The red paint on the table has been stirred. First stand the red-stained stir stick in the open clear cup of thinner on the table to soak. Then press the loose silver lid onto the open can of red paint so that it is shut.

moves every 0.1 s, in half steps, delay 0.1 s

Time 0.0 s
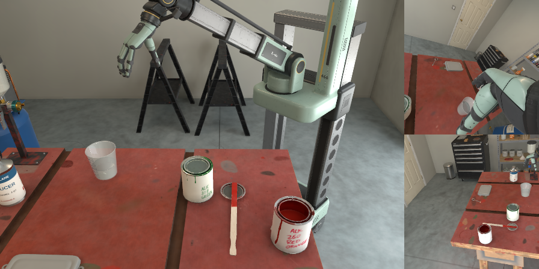C532 R450590495500600500425500433096t515488623i521606624m504606625r487607622e486551529

hold
Rm500498500
Ri498500500m500481499r500489501
Ri496500500m500456485r500458494
Ri495500500m502445462r502437467
Rm502458456r503449447
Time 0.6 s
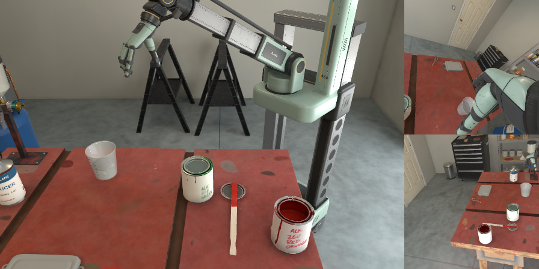C532 R450590495500600500425500433086t515488623i518605624m504573618r487578620e486551529

Ri498500500m502482468r502477457
Rr501496479
Rm500499494r500499493
Ri499500500m500500496r500500495
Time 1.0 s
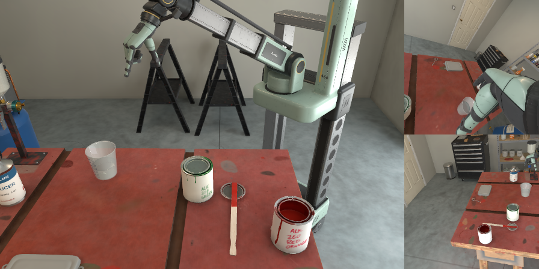C532 R450590495500600500425500433072t515488623i516605624m506544578r490540571e486551529

R507506493500502500500t500503501i500496501
R518518482500504500500t500507501i500493501
R534534466498508500500t500510501i500490501r500500499
R550550450498512498500t500511500i500490500
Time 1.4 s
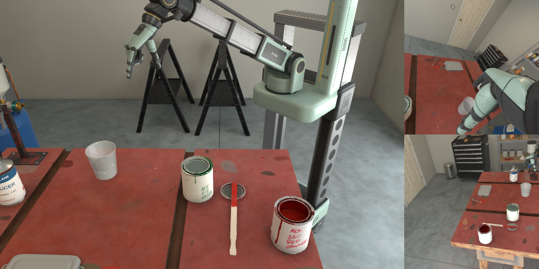C532 R452591494500600500425500434064t515493624i515599625m506544575r490540567e487552528

R565562438496518498500t500509499i500490496
R574574429496522498500t500509495i500490491
R577580424494524499500t500511488i500490487
R579582424494524499500t501512484i501491486
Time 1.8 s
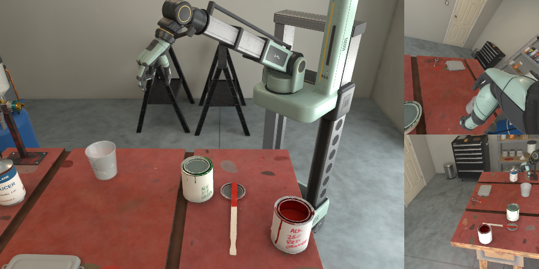C532 R462601483501600498418499442044t515506622i515585619m506544575r490540566e496561520

R577582424494526499500t501509487i501491491
R577582424494526499500t500506493
R577584424494528497500
R577586424494528497500t500504499i500497500
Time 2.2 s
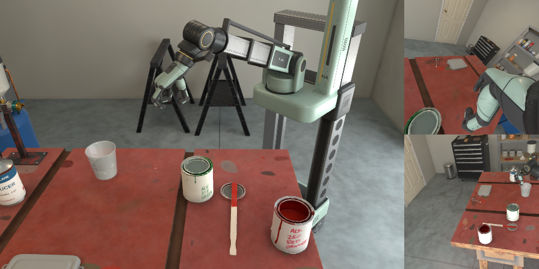C532 R475615470501600495411498455027t516517607i516574608m506544575r490540566e510573509

R578588426494530497500t500502499i500498499
R576588426494530499500t501509498i502491497m500500497r500500498
R576590428494530499500t500502500i500499500m500500499r501500500
R574590429494528499500t500502500i500497500r500501500
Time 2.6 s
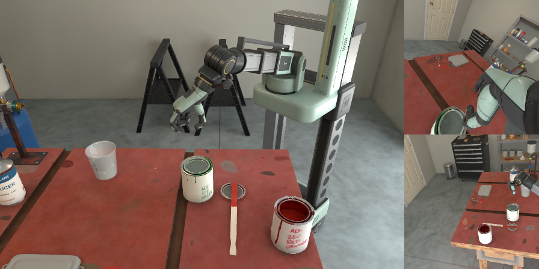C532 R488630458501600491404498471018t516523605i517569606m506544573r490540565e523586497

R572592429494528497500t501506499i501494499m500500498r500501498
R570592431494528497500t500499501i499502501m500500501r500500501
R570596431494528497500t500498501i499504501
R568598433494526499500
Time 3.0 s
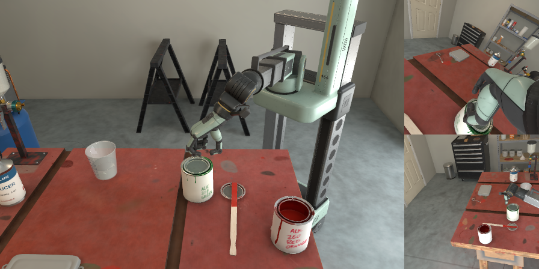C532 R500645446500599488401498487016t517525606i517568607m506544573r490540565e535599484

R567600435496526498500
R565602438496524498500
R559608442496522497500
R556612447496520497500
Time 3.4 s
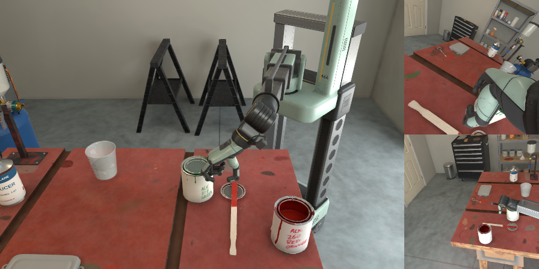C532 R511662435499599485400499502020t516523607i517571607m506544574r490540566e546613471

R545612456496516498500
R532604468
R520586481
R509566493
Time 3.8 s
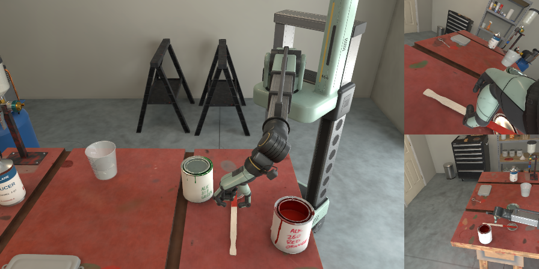C532 R519680428498599483401499510020t517523607i517571607m506544574r490540566e553629462

R502542498
R498522500500500498500
R498506502
R498498502
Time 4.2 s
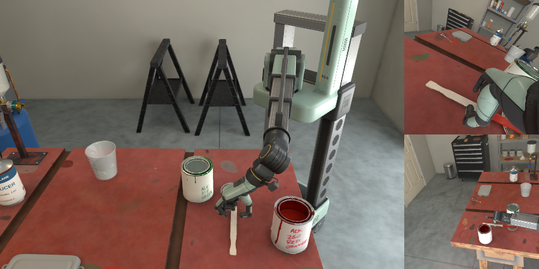C532 R519687427498599483401500510020t517523607i517571607m506544574r490540566e554637461

hold
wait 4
R496496502
hold
hold
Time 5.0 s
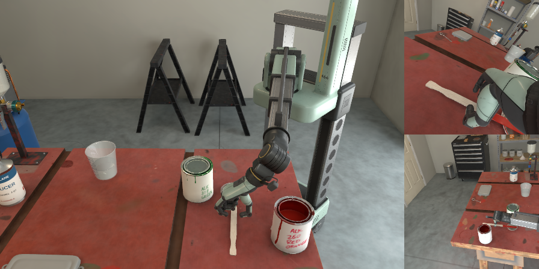C532 R519687427498599483401500510020t517523607i517571607m506544574r490540566e554636461

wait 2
R498502500
R500506500
R500510498
R500512498
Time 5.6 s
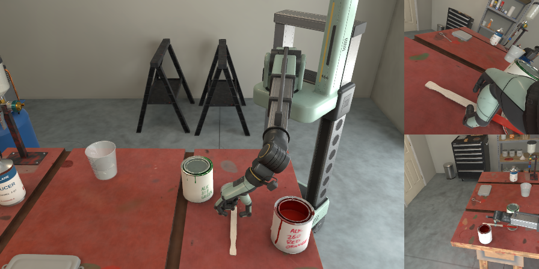C532 R519687427498599483401500510020t517523607i517571607m506544574r490540566e554637461

R500512498
R500512500
R500512500
R500512500
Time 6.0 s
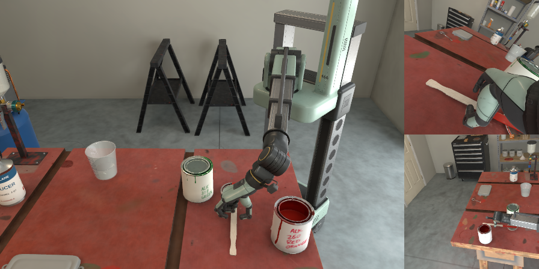C532 R519690427498599483401500510020t517523607i517571607m506544574r490540566e554638461

R498512500
R498512500
R498512502
R498512502
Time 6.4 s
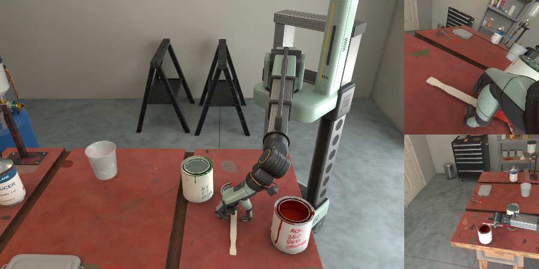C532 R520692427498599483401500510020t517523607i517571607m506544574r490540566e554640461

R498512502
R498512500
R498512500
R498512500
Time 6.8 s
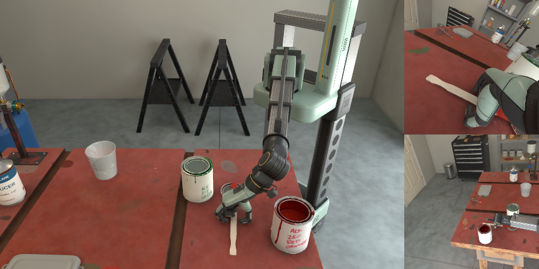C532 R520694427498599483401500510020t517523607i517571607m506544574r490540566e554642461

R498498500
R498498500
hold
hold
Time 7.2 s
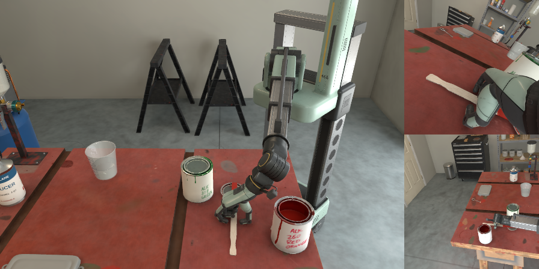C532 R519695427499599483401500510020t517523606i517571607m506544574r490540566e554643461

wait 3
Rt501504500i501496500
Rt501505500i501495500
hold
Ri500495500
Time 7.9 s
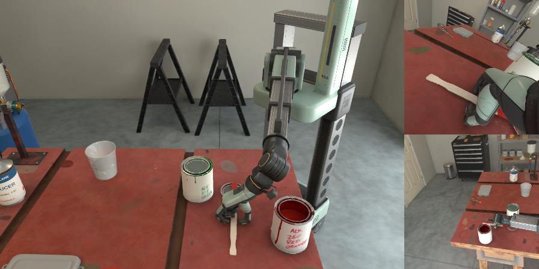C532 R520695427498599483401500510015t517526606i518568607m506544574r490540566e554643461

Ri500495500
Rt500502500i500495500
Rt500503500i501495500
Rt500504500i501495500
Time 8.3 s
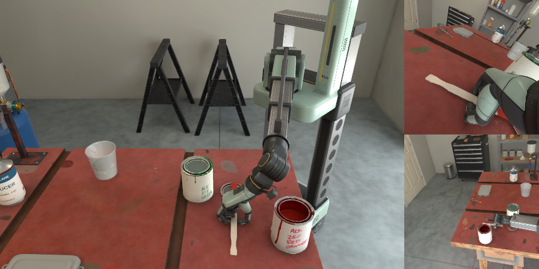C532 R520695427498599483401500510010t517528606i518563608m506544574r490540566e554643461

Ri501495500
Rt500500499i500499499
Rt500502498i500497498m500500498r500500497
Rm500500497
R498500502t500504499i500496499m500500497r500500497
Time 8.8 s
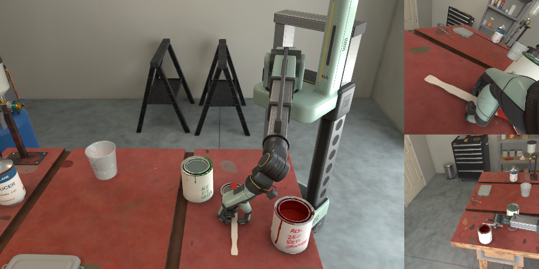C532 R519695427498599483401500510007t517530606i518560608m506544573r490540565e554643461

Rm500500497r500500497
Ri501496498m500500497r500500497
Rm500500497r500500497
Rm500500497r500500497
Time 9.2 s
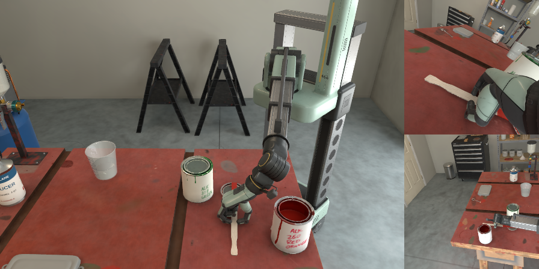C532 R520695427498599483401500510006t518532606i518560608m506544569r490540561e554643461

R498502500
Rm500500497r500501498
hold
hold
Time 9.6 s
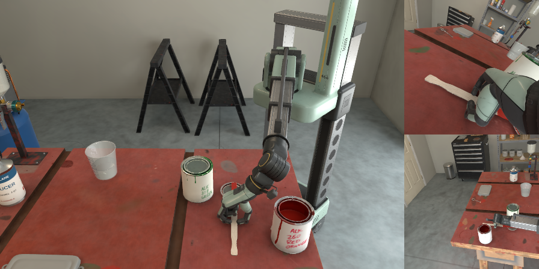C532 R520695427498599483401500510005t518532606i518560608m506544566r490541558e554643461

R498494502m500501499r499501499
R498484502
R498474502
R498462502
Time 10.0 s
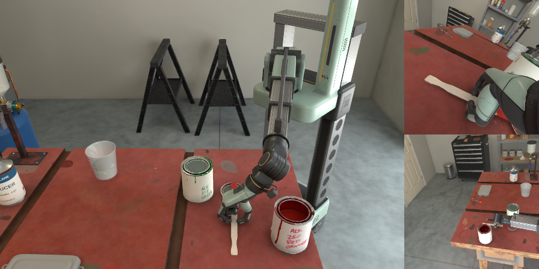C532 R520694427498599483401500510006t518532607i518560607m506545564r489542557e554642461

R499450506
R499440508
R499446508
R498452504
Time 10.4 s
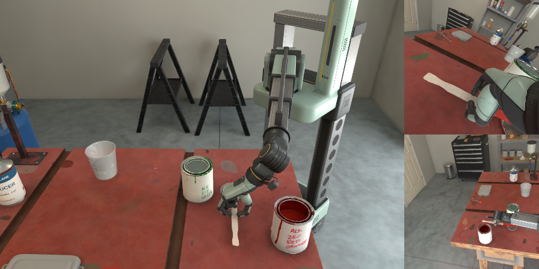C532 R520686428498599483401500510006t518532607i519560607m506545564r489542557e554636461

R500444502
R498420500
R498390502
R491372505
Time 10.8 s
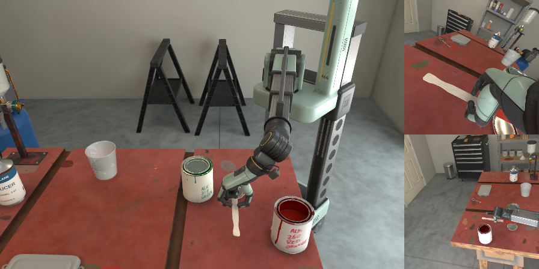C532 R520676428498599483401500510006t518532607i519560607m506545564r489542557e554628462

R473368513
R450374522
R423388532498500500500
R406400540496498500500
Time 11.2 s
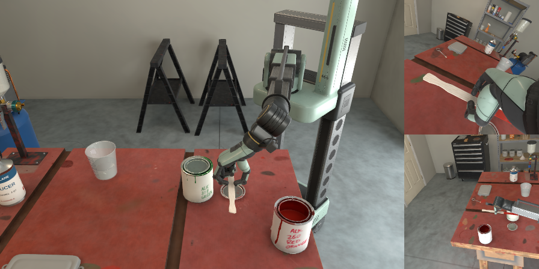C532 R515655430499598483401500510006t518532607i519560607m506545564r489542557e552610463

R395412545490492497500
R387422552481486496500
R382430555475480495500
R378436557471476495500
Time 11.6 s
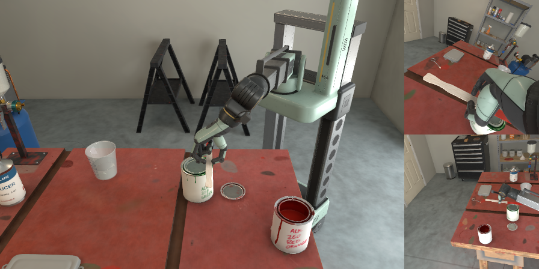C532 R499640437501597477400502505006t518532607i519560607m506545564r489542557e537597472

R376442557467474494500
R374446558465474492500
R372450558463472492500
R370454558463472492500
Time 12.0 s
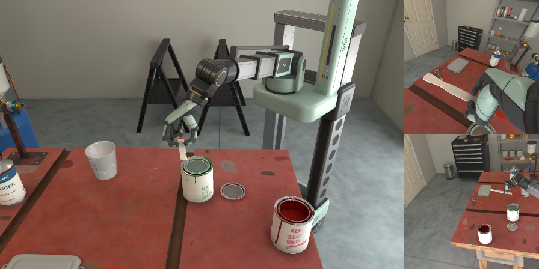C532 R479631446510591460401506490006t518532607i519560607m506545564r489542557e517591490

R370458558463472492500
R368462560463472492500
R368464558463472492500t500503497i500497500
R368466558463472492500
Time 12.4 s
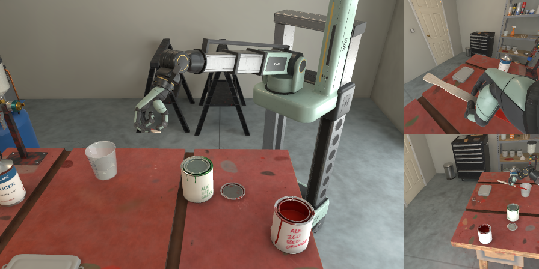C532 R458624454521581445404507472006t518532607i519560607m506545564r489542557e493589508

R368468558465472492500
R366472559467474492500
R366478559469476494500
R368482556471478493500
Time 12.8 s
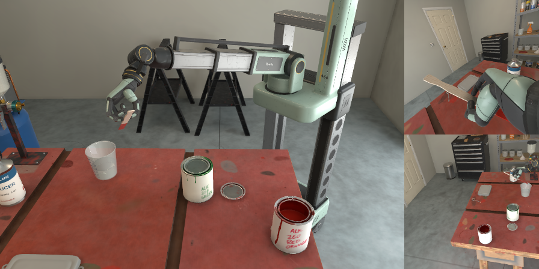C532 R437618464534568435410504457006t517532606i518561609m506545564r489542557e467591523

R379488551477482495500
R396496543483488496500
R429512529
R458522517
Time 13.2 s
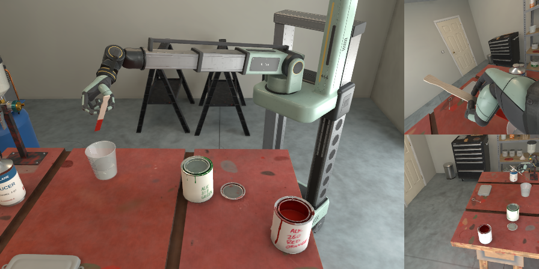C532 R418616472542558431415500448006t517532606i518561609m506545564r489542557e443594533

R483520508
hold
hold
hold
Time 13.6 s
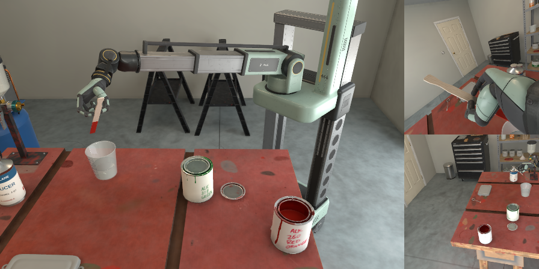C532 R414619473543558430415500448006t517532606i518561609m506545564r489542557e437597536

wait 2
R502500498t501502498i501495497
hold
R502500498
hold
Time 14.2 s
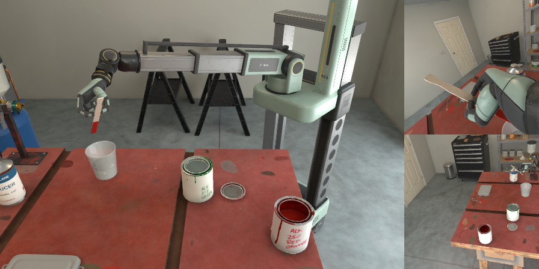C532 R415619473543558430415500448006t518532606i518561608m506545564r489542557e438597535

hold
R505508491494500497500
R508518487489500493500
R505538491482500488500
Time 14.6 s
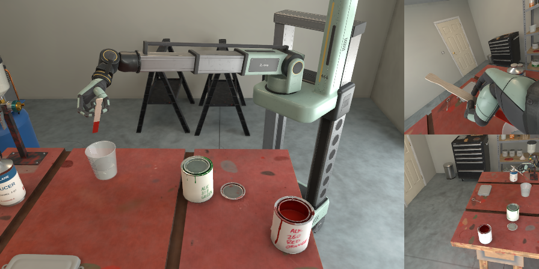C532 R415620473543557430415500448006t518532606i518561608m506545564r489542557e438598535

R497554504478500485500
R488574516480500486500
R486584520485500490500
R488590518
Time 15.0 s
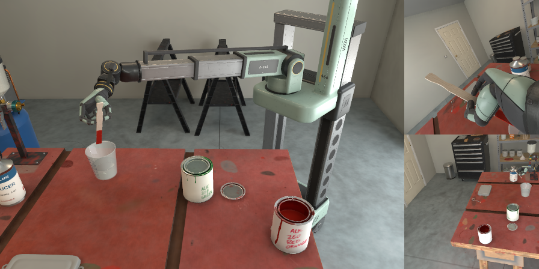C532 R415627472547546424415500448006t518532606i518561608m506545564r489542557e437609537

R492592515
R492590513
R493586511
R493576509
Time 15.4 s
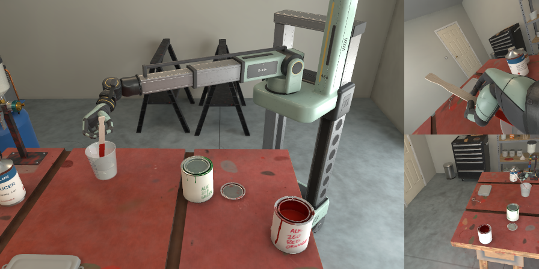C532 R414642475548542423415500448006t518532606i518561608m506545564r489542557e435624540

R495562507
R497544504
R498528504t499502498
R500514502
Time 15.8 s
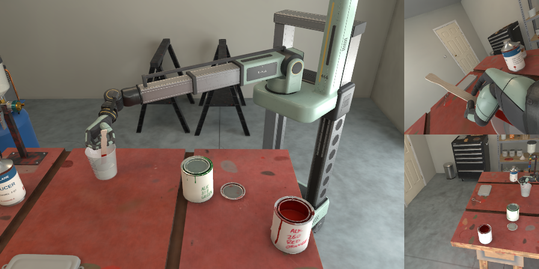C532 R413653476548542423415500448006t518532606i518560608m506545564r489542557e434634541

hold
R500502500
hold
hold
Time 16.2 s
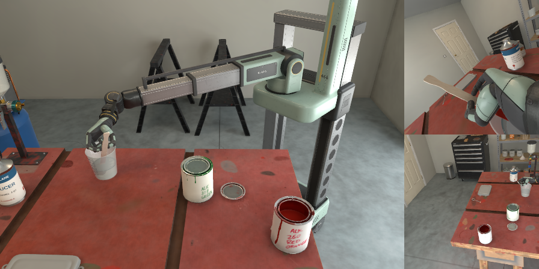C532 R413655476547543423415500448006t517532607i518560608m506545564r489542557e434636541

hold
Rt500501499i501497499
Ri500499500
Rt500499500i500501500
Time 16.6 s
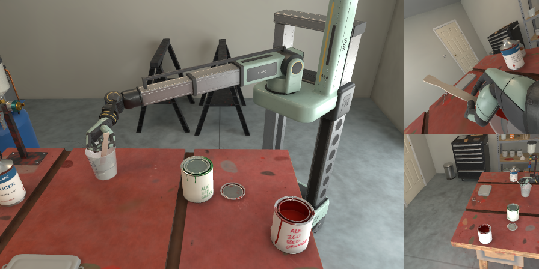C532 R413655476547543423415500448006t517532607i518560608m506545564r489542557e434636541

hold
Rt500498500i500501500
Rt500498500i499502500m500500501r500500501
Rt500495501i499506500m500499505r500499504
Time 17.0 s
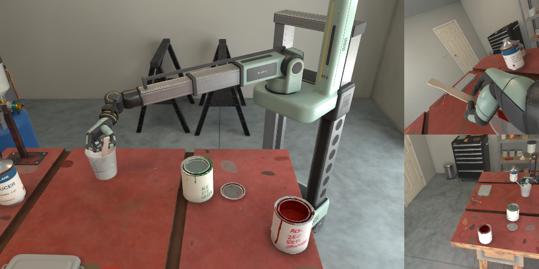C532 R413655476547543423415500448007t517531607i518561608m506545564r489542557e434636541

Rt500492500i499509500m500499507r501498506
Rt499492501i499509500m500499507r501499506
Rt499495500m500500505r500499505
Rr500500503
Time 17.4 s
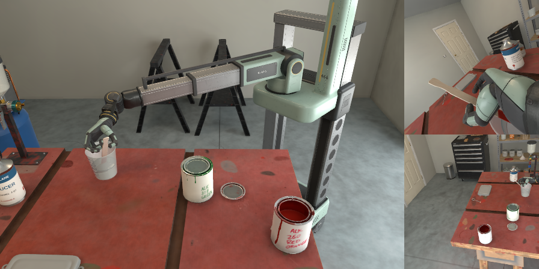C532 R413655476547543423415500448019t517523607i517570608m506544571r490540563e434636541

Rt500500499
R498496502m500500501
R493490511
R485480524
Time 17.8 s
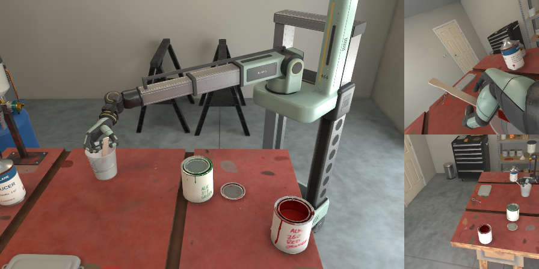C532 R413655476547543423415500448022t517521607i517572608m506544574r490540566e434636541

R475464543
R475448559t500498500i500501500
R502434566502496504500t499495500i499505499
R542426559507492509500t498492504i498508503
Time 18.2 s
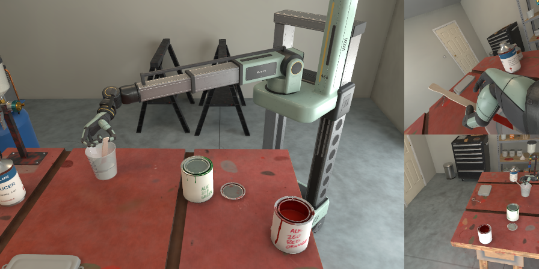C532 R409651482547543423415501448022t517521606i517573608m506544574r490540566e431632546

R585434538512486517500t499490509i499510509
R615446514515484522500t499491511i499507511
R632466492517480526500i500505508
R637476481518478528500t499498504i500503504
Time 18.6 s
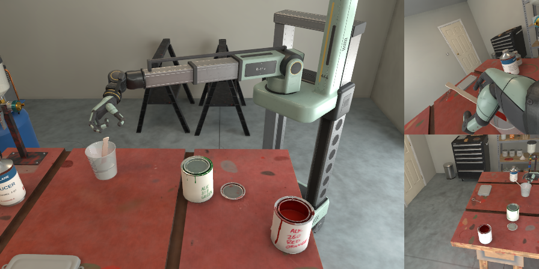C532 R419640490548550428418497443039t515510615i515584616m506544574r490540566e440620552

R640486473520476530500t499499502
R637490469520474530500t500499501
R639496465520474530500
R637500463520472532500
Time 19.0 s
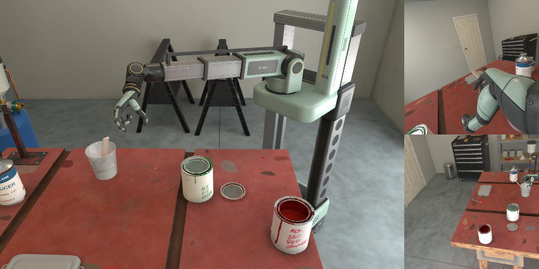C532 R442638486547565440427491433043t514508619i515587620m506544574r490540566e459613547

R636504461522472534500
R636508459522472534500
R636510457522472534500
R636516457522472534500
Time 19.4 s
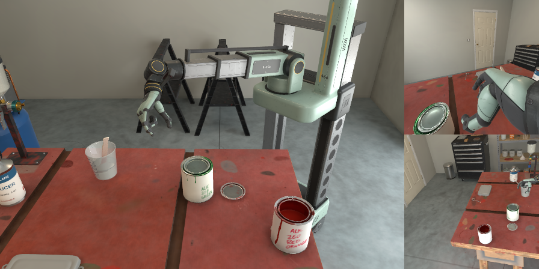C532 R464639481541580456440487421043t515507619i515587620m506544574r490540566e478608539

R636520457522474534500
R636524457522474532500
R634530457520474532500
R632536456520474532500
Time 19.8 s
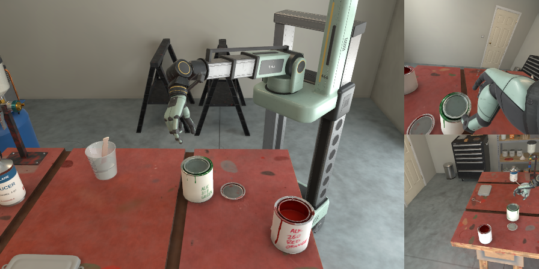C532 R487643474530591473455488411043t515507619i515587620m506544574r490540566e499605530

R628544456520474530500
R624552457520476530500
R616568460520476528500
R604584463517478526500
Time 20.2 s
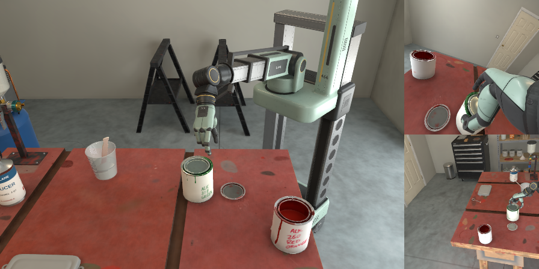C532 R507650467516598487471492405043t515507619i515587620m506544574r490540566e519607520

R575604473515480524500
R548618482513482521500
R521618493510488513500
R508606497
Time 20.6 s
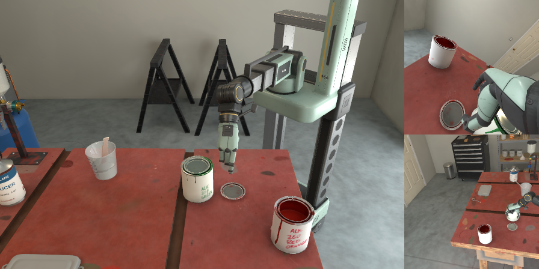C532 R521666463502600498483498401043t515507619i515587620m506544574r490540566e534618513

R500582500
R498558500
R498534502
hold
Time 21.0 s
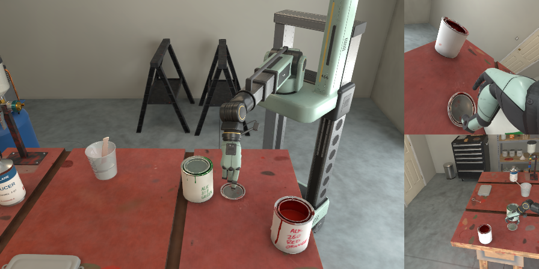C532 R522681462500600500486500401043t515507619i515587620m506544574r490540566e535630512

hold
R498498500
hold
hold
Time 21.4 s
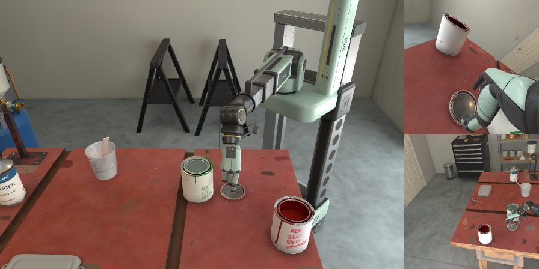C532 R522683462500600500486500401043t515507619i515587620m506544574r490540566e535632512

hold
hold
R496498502
hold
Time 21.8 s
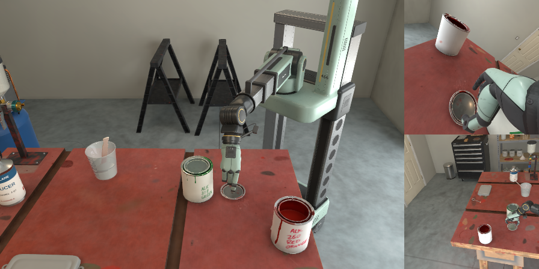C532 R522683462500600500486500401043t515507619i515587620m506544574r490540566e535632512

hold
R498500500
hold
hold
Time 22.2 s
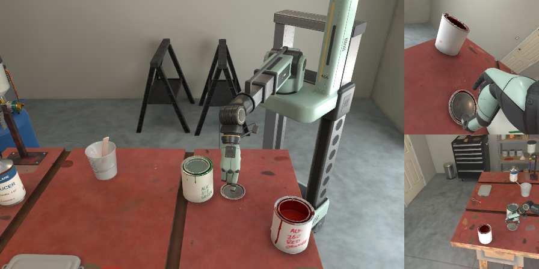C532 R522683463500600500486500401043t515507619i515587620m506544574r490540566e535632512

R498510500t500497504i500503504
R496522500t501497504
R496528500
R496528500t500500501
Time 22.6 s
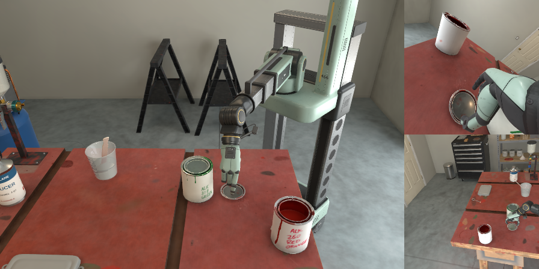C532 R522684463500600500486500401048t515504622i515590623m506544574r490540566e535633512

R498522500
R498518500
R500514500
R500512500
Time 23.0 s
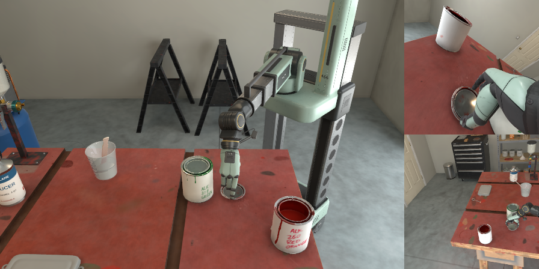C532 R522689463500600500485500401047t515505623i515590624m506544574r490540566e534636512

hold
R498508500
Rt501499501
Ri501499501
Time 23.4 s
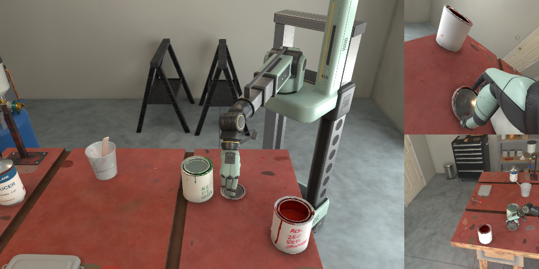C532 R522689463500600500485500401047t515505623i515590624m506544574r490540566e534637512

hold
hold
R498510500t500502496i500496494
R498512500t500504492i500495492
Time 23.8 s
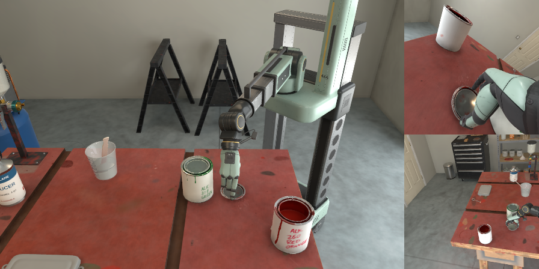C532 R522689462500600500485500401048t515504624i515590625m506544574r490540566e534637512

R498512500t500505493
R498510500t500506493i500499502
Rt500506501i500492502
Rt500509501i501487501m500500497r500500498
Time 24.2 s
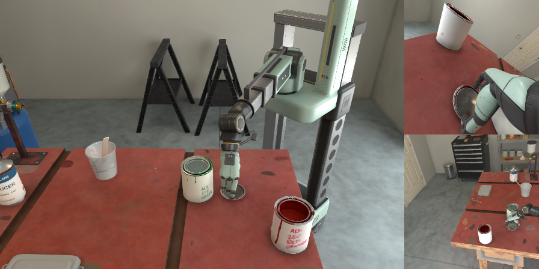C532 R522691463500600500486500401047t515506617i515591618m506544574r490540566e534638512

Rt500512502i502482499r500500497
Ri502484499m500500497
Rm500500497r500500497
R500508500m500500497r500500497
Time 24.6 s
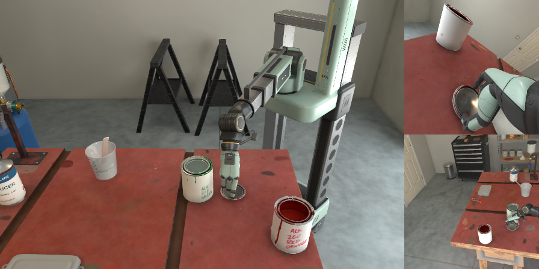C532 R522690463500600500485500401045t515507619i515591620m506544571r490540563e534638512

hold
Rm500500497r500500497
Rt499507498i501485499m500500497
Rt499505498i501487499m500500497r500501497
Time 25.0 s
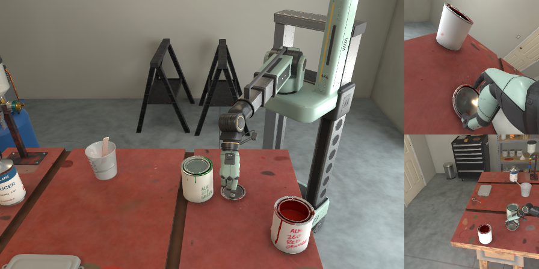C532 R522690463500600501485501401044t515509620i515591619m506544568r490540560e534637511

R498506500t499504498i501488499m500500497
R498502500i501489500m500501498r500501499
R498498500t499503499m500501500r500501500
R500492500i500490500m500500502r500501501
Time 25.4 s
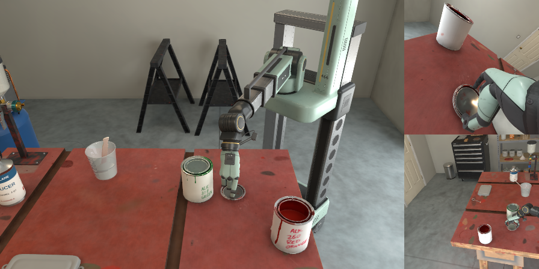C532 R522690463500600501486501401045t515508619i515591619m506544564r490541557e534637512

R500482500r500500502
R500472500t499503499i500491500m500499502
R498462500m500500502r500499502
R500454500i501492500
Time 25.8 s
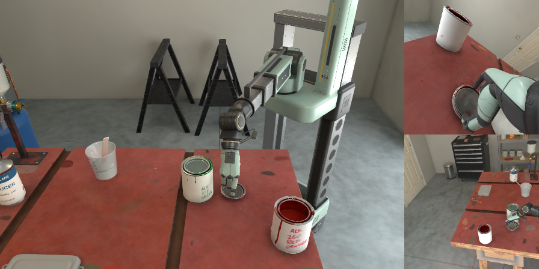C532 R522688463500600500486500401045t515507619i514591619m506544566r490542559e534636512

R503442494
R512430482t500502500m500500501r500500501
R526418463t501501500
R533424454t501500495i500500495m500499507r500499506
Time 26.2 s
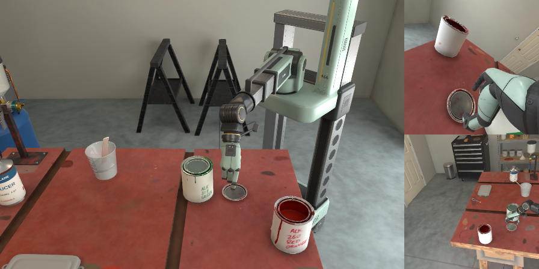C532 R522680462500600500485500401038t514510618i515583619m506544568r490541560e535629511

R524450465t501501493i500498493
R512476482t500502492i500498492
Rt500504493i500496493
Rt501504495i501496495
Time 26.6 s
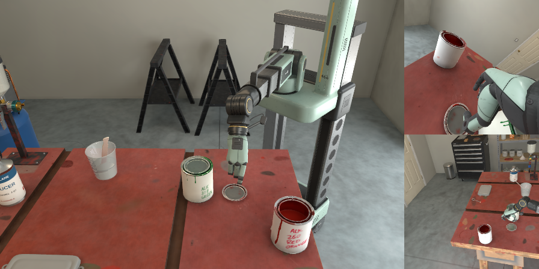C532 R527670456500600500486500401035t516512612i515581612m506543574r490540566e538621506

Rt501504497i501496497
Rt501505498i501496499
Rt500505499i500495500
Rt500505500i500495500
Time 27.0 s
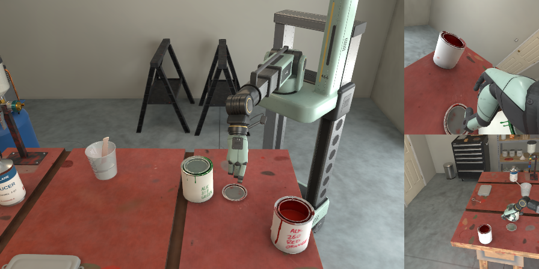C532 R527670456500600500486500401027t516517607i516576607m506543575r490540566e538621506

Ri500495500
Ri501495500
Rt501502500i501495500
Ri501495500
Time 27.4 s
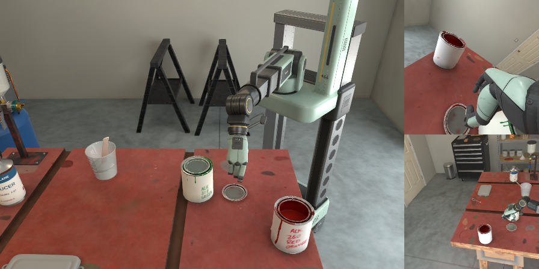C532 R527670456500600500486500401019t516522607i517570607m506543575r490540566e538621506

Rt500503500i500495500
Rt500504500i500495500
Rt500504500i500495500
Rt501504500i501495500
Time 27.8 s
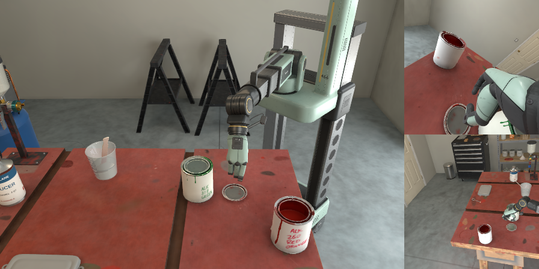C532 R527670456500600500486500401013t517525607i518564608m506543575r490540566e538621506

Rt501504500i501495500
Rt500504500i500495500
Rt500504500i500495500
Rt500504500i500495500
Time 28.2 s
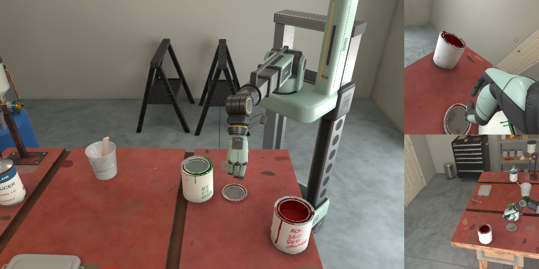C532 R527670456500600500486500401005t518530607i519558608m506543575r490540566e538621506

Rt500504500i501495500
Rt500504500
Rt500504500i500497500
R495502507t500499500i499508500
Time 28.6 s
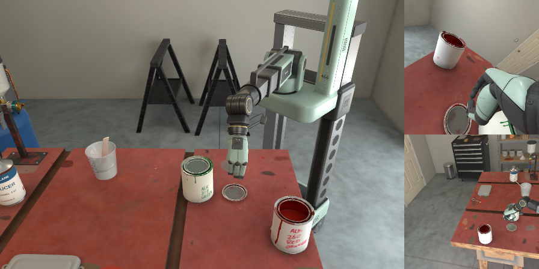C532 R527670456500600500486500401000t517535607i519552608m506543575r490540566e538621506

R484510520t500494500i498512500
R477526529t500490500i498514500
R476552531t499489501i498512500
R483566524t499489501i499511500
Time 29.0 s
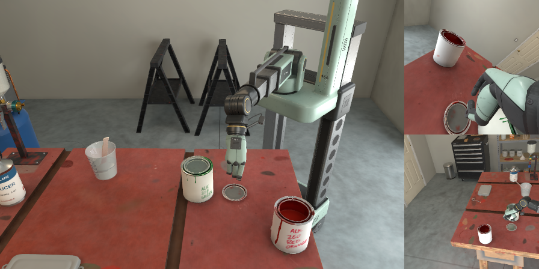C532 R525671458500600500485500401007t517531607i518563608m506543575r490540566e537622508

R490564513t498489500i499511499
R495546507t500500499i500500499
R496524502t500500499i500500499
Rt500498499i499502500
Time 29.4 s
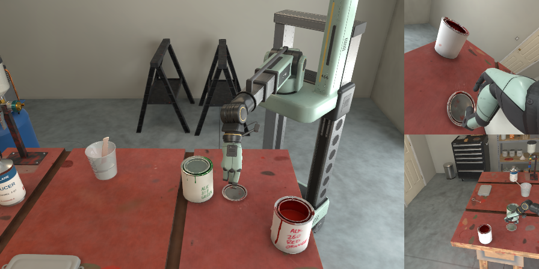C532 R523681461500600500486500401025t516519607i516575607m506543575r490540566e535630510

Rt499492502i499508503
Rt499489507i499510508
Rt499489512i499508511
hold
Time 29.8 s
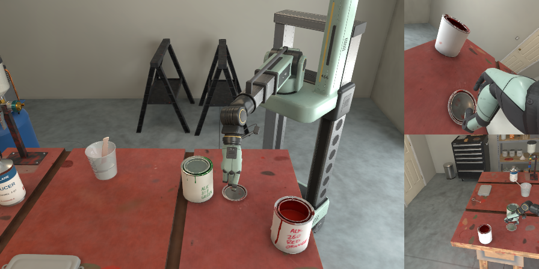C532 R523683461500600500486500401032t516515609i516580611m506543575r490540566e535631510

Rt499496506i500503505
Rt499499502i500502502
Rt500500501
hold
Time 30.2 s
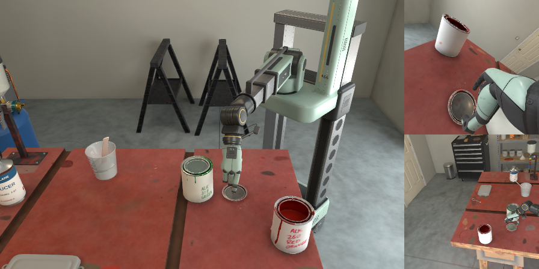C532 R523683461500600500486500401043t515507619i515586620m506543575r490540566e535631510

hold
R500512500t500499501i500501502
R500524500t501498503i500503504
R500532500t501497504
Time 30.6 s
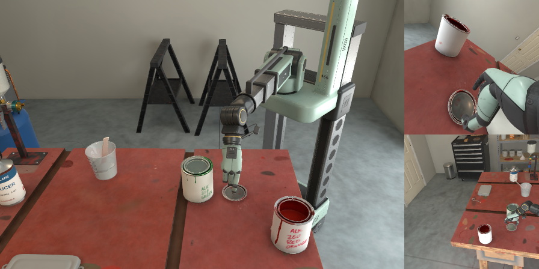C532 R523683461500600500486500401043t515507620i515587621m506543575r490540566e535631510

R498530500
R498524500t500499501
R498518500
R498514500
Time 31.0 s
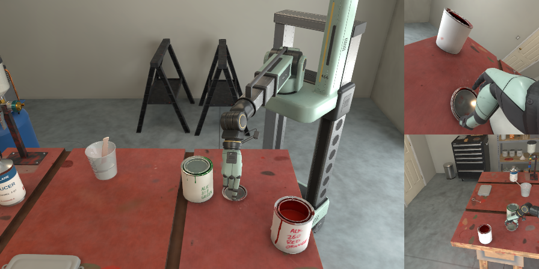C532 R523688461500600500486500401048t516504624i515590624m506543575r490540566e535636510

R498512500
hold
hold
R498510500t500501499i500498498
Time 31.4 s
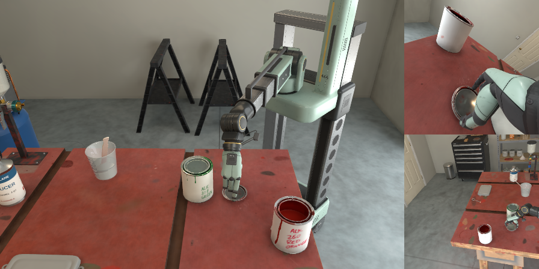C532 R523689461500600500486500401048t515504623i515590624m506543575r490540566e535637510

R498512500t500505494i500494493
R498514500t500505493i500494493
R498514500t500505493i500496496
Rt500505498i501495501
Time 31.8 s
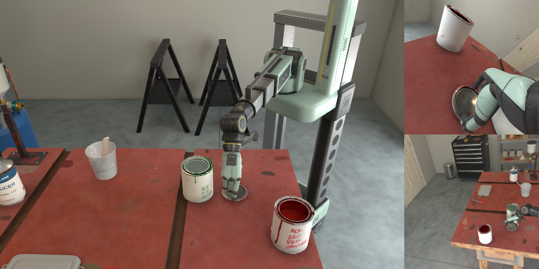C532 R523690461500600501486501401046t516505619i515590618m506543575r490540566e535637510

Rt500508501i501489502m500500498r500500499
Rt499511501i501485501m500500497r500500497
Rt500512500i502483500m500500497
Rm500500497r500500497
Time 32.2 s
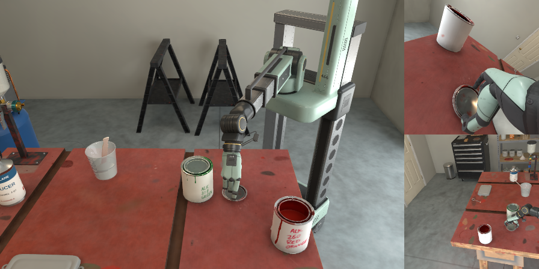C532 R523690461500600500486500401045t516507618i515590619m506543573r490540565e535638510

Rm500500497r500500497
Ri501483499m500500497
Rm500500497r500500497
Rt499508499i501485500m500500497r500500497
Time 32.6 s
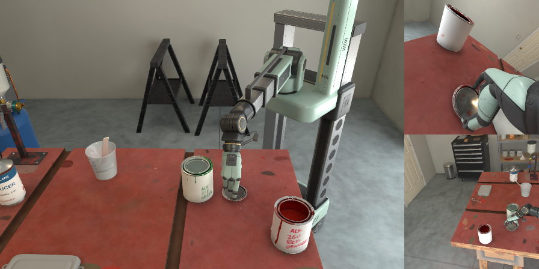C532 R523690461500600501486501401044t516508619i515591619m506543569r490540561e535637510

Rt499506499i501487500m500500497
R500508498t499504499i501488500m500500497r500501498
R500504498i501489500m500501498
R500498498t499503499i501490500r500502500
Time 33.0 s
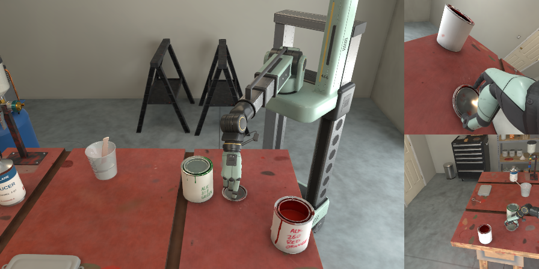C532 R523690461500600501486501401044t516508620i514591619m506543566r490540558e535637510

R498492498m500501501
R498482498i501491500m500500502r500500502
R498472500t500503499m500500502
R498470502i501492500m500500502r500499502
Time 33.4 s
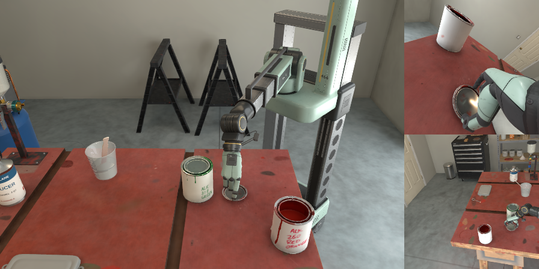C532 R523689461500600501486501401045t515508620i515591619m506544565r490542558e535637510

hold
Rt499503499m500500502
Rr500500501
hold
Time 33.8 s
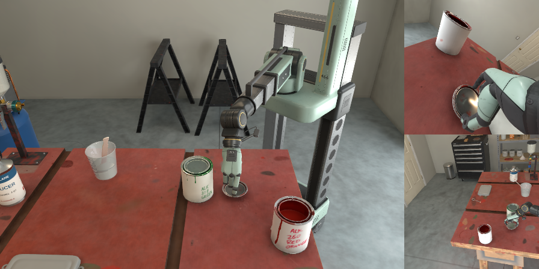C532 R523686461500600500486500401045t516507619i515590619m506544568r490541560e535634510

hold
R500480498
R502460496
R508434487
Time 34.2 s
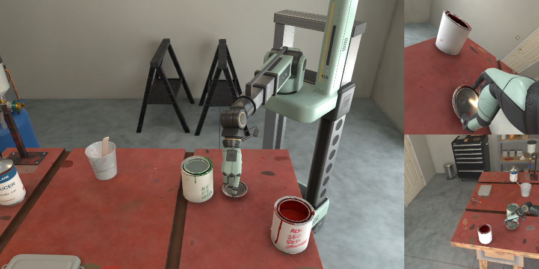C532 R523685461500600500486500401045t516507619i515590619m506544569r490541561e535633510

R517418476
R531406454
R546400434
R558402416
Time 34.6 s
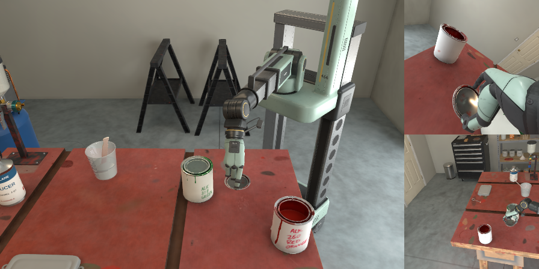C532 R525673458500600500486500401045t516507619i515590619m506544569r490541561e537624507

R567410407
R570420401
R574430394
R577440390
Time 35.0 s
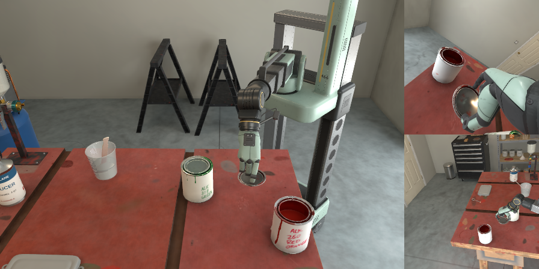C532 R536658443500600501485500401045t516507619i515590619m506544569r490541561e545611494

R579450388
R577464392
R572478398
R562500412
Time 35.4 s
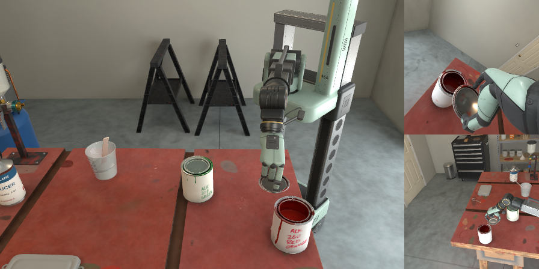C532 R549649425500600501485501401045t516507619i515590619m506544569r490541561e555603476

R550518429
R531530454
R517532476
R505522491
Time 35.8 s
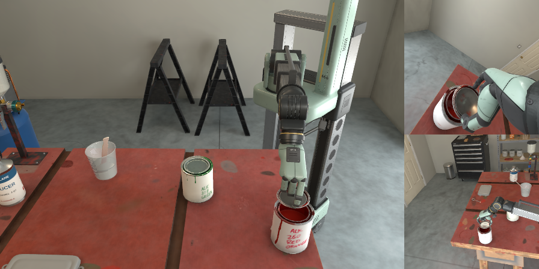C532 R558651412500600501485501401045t516507619i515590619m506544569r490541561e563604464

hold
hold
hold
hold
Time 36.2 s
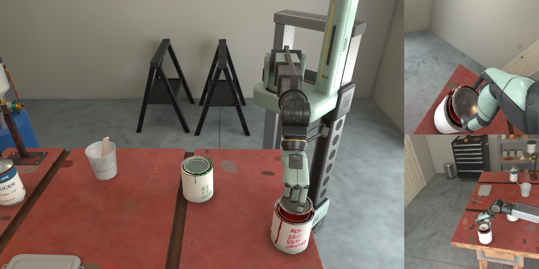C532 R559654410500600500485500401045t516507619i515590619m506544569r490541561e564607463

hold
hold
R496498502
hold
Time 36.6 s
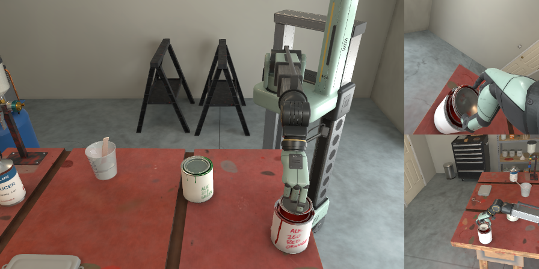C532 R559654410500600500486500401045t516507619i515590619m506544569r490541561e564607463

hold
R496508502510500503500
R498518502521500504500
R498522500525500503500
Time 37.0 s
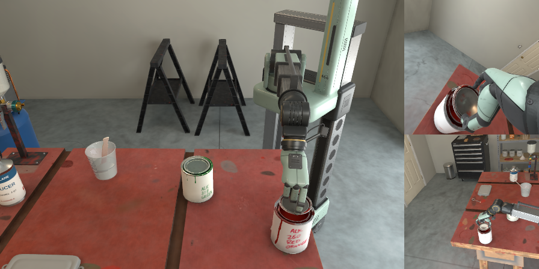C532 R559654411500600501486501401045t516507619i515590619m506544569r490541561e563607463

R498520498522500501500
R498516498
R498512498
R498508496
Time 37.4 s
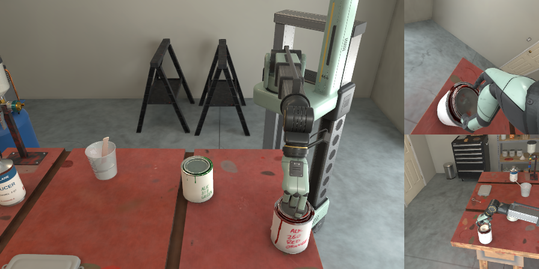C532 R558658411498599514485513402045t516507619i515590619m506544569r490541561e564607456

R497504494
R498502496492500501500
R498502502484500502500
R499502506478500503500
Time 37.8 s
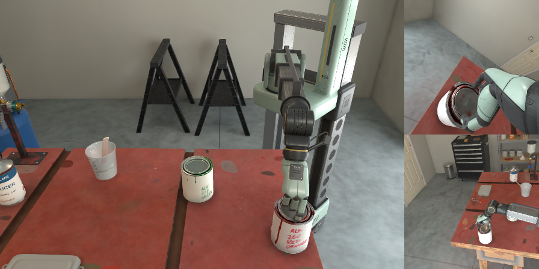C532 R558660410498599514485513402046t516506619i515590620m506544569r490541561e564608455

R499502508478500503500
R499502506
R499502506492500501500
hold
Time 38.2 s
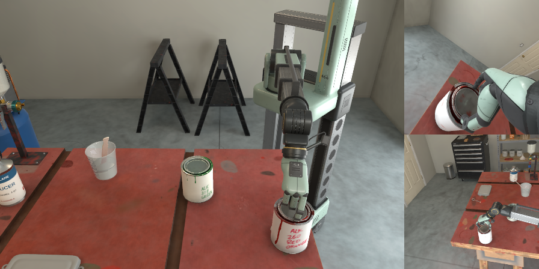C532 R558660411497600503485502401046t516506619i515590620m506544569r490541561e565612462

hold
hold
R498502500
R498506500
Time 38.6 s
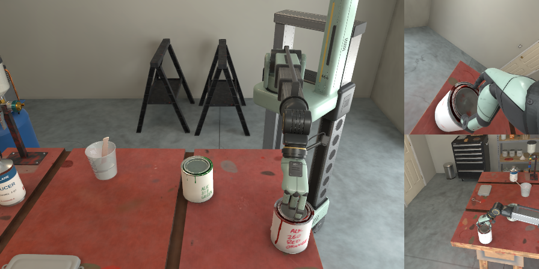C532 R559661411497600501485501401046t516506619i515590620m506544569r490541561e565612463

R498512500
R498516502
R496522500
R496528500
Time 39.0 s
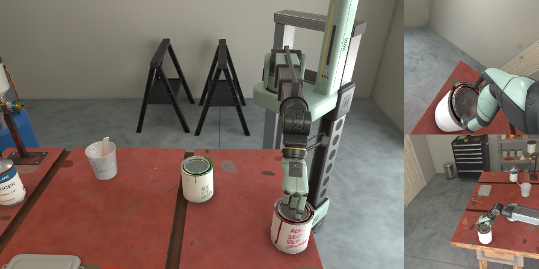C532 R559661411497600501485501401046t516507619i515591619m506544569r490541561e565613462

R496530500
R496534500
hold
hold
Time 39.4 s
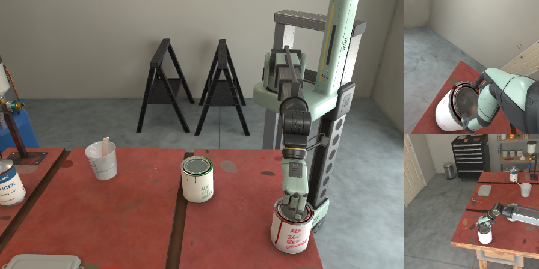C532 R559661411497600501485501401045t516508618i515592619m506544569r490541561e565613462

R496532498
hold
hold
R496524498t500506500i501488500
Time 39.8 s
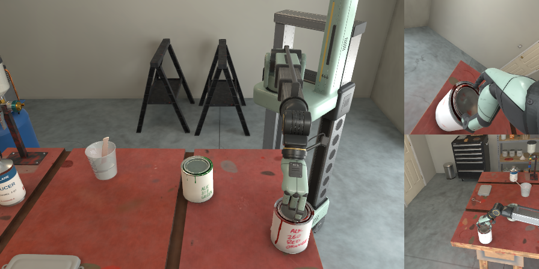C532 R559662411497600501485501401045t515508618i515592619m506544569r490541561e565613462

R496516500i500489500
R496508500t500502500i500496500
R498500500t500499500i500500501
R498494500t500498501i500501502
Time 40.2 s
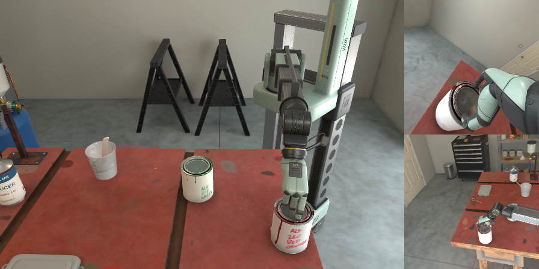C532 R559661411497600502486501401045t516509619i515592619m506544569r490541561e565613462

R498488502t500499501i500500501
R498480502t500499501i500501501
R498468502t500498503i500502504m500500501r500500501
R498450500t498495505i500504505m500500503r500499503
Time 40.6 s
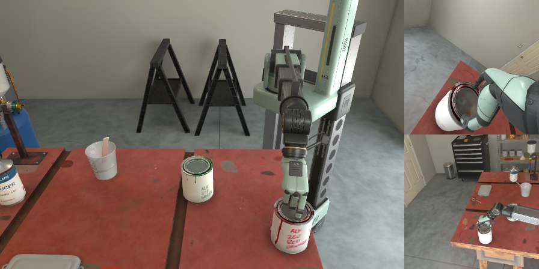C532 R559660411497600502485501401046t516507620i515592620m506544569r490541561e565612463

R498432500t501492504i500505504m500499504r500499504
R498412500t502490502i500505502m500499504
R498398502t502489500i500507500r500500502
R498398502t499489498i500507498
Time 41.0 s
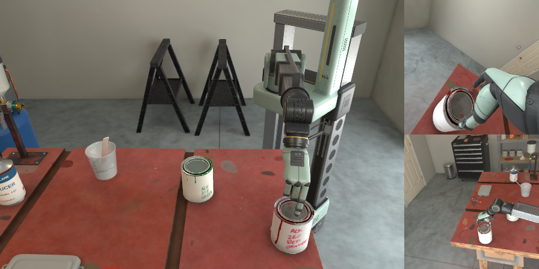C532 R559651411497600501485501401058t516498625i515599625m506543573r490540565e565603463

R498406502r500500501
R496426500
R496446500i500503499m500500501
R496470502
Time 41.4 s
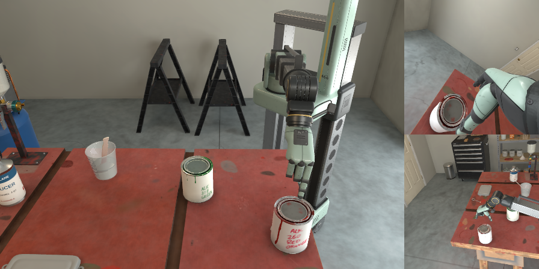C532 R559635411496600501485501401070t515488623i515603625m506543574r490540566e565590462

hold
hold
hold
R498500500
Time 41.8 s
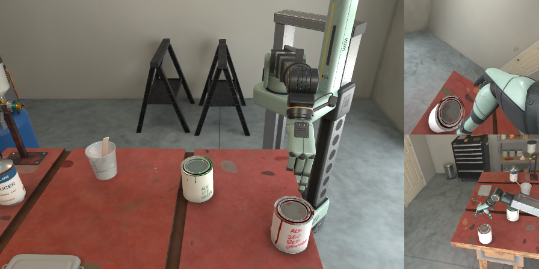C532 R559631411497600501485501401071t515487623i515604624m506543574r490540566e565587462

hold
hold
R500500500
hold
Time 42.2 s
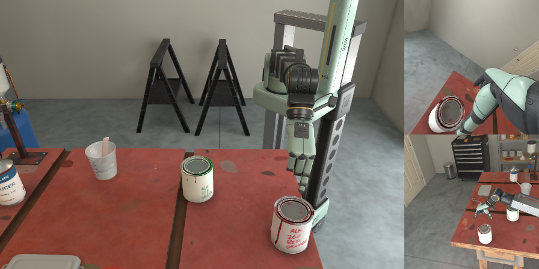C532 R559631411497600501485501401071t515487623i515604624m506543574r490540566e565587462

hold
hold
hold
hold
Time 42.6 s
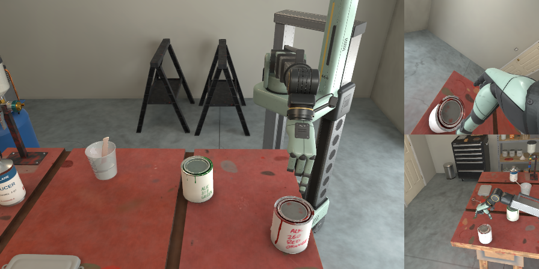C532 R559632411497600501485501401071t515487623i515604624m506543574r490540566e565587462

hold
hold
hold
hold
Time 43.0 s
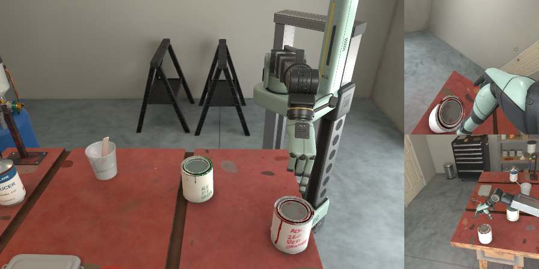C532 R559632411497600501485501401071t515487623i515604624m506543574r490540566e565587462

hold
hold
hold
hold
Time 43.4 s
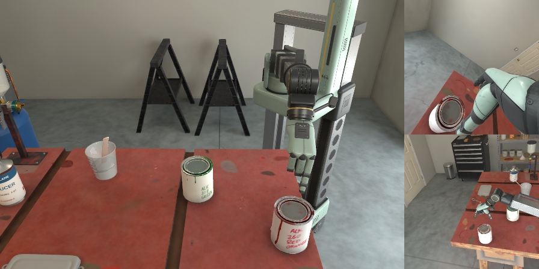C532 R559632411497600501485501401071t515487623i515604624m506543574r490540566e565587462

hold
hold
hold
hold
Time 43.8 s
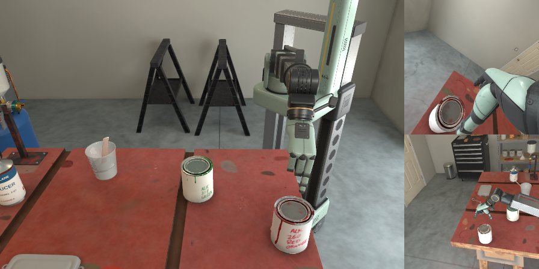C532 R559632411497600501485501401071t515487623i515604624m506543574r490540566e565587462

hold
hold
hold
hold
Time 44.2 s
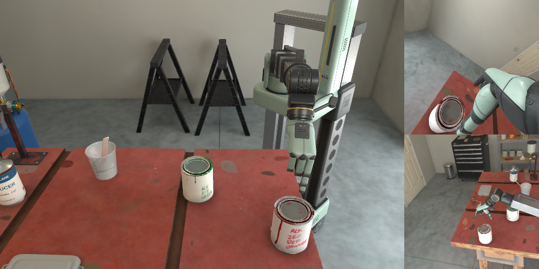C532 R559632411497600501485501401071t515487623i515604624m506543574r490540566e565587462

hold
hold
hold
hold
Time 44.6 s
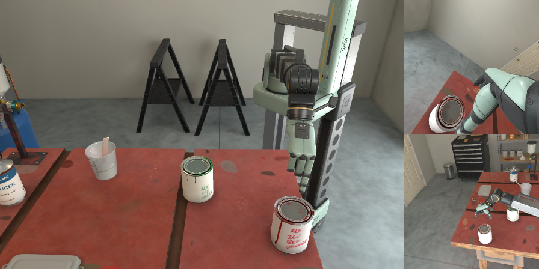C532 R559632411497600501485501401071t515487623i515604624m506543574r490540566e565587462

hold
hold
hold
hold
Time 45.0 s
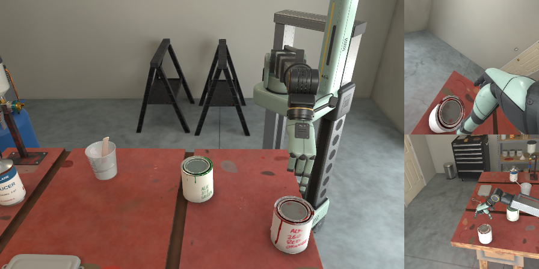C532 R559632411497600501485501401071t515487623i515604624m506543574r490540566e565587462

hold
hold
hold
hold
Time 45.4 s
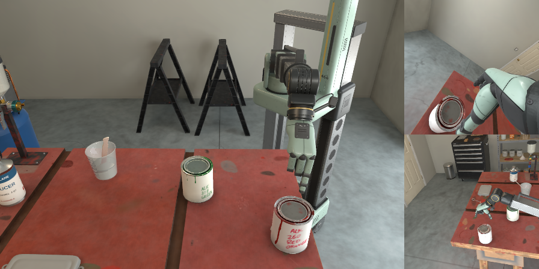C532 R559632411497600501485501401071t515487623i515604624m506543574r490540566e565587462

hold
hold
hold
hold
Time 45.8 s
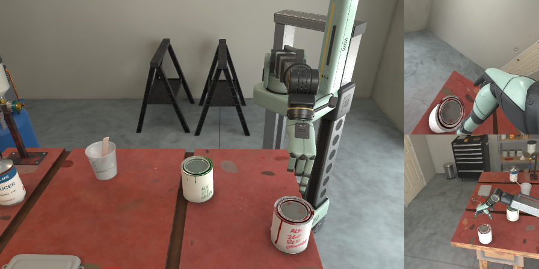C532 R559632411497600501485501401071t515487623i515604624m506543574r490540566e565587462

hold
hold
hold
hold
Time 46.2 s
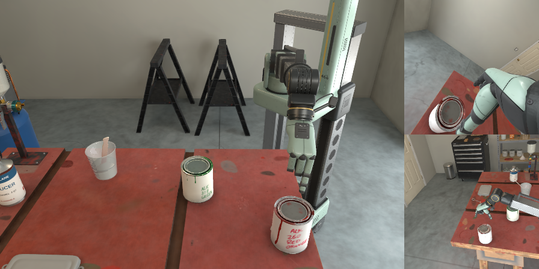C532 R559632411497600501485501401071t515487623i515604624m506543574r490540566e565587462

hold
hold
hold
hold
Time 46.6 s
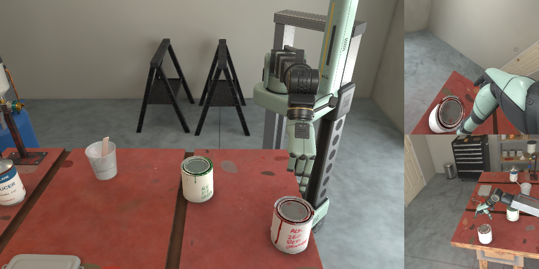C532 R559632411497600501485501401071t515487623i515604624m506543574r490540566e565587462

hold
hold
hold
hold
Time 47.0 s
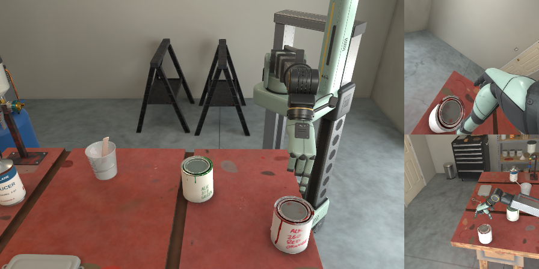C532 R559632411497600501485501401071t515487623i515604624m506543574r490540566e565587462

hold
hold
hold
hold
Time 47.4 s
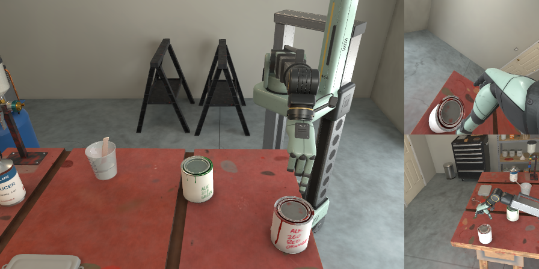C532 R559632411497600501485501401071t515487623i515604624m506543574r490540566e565587462

done
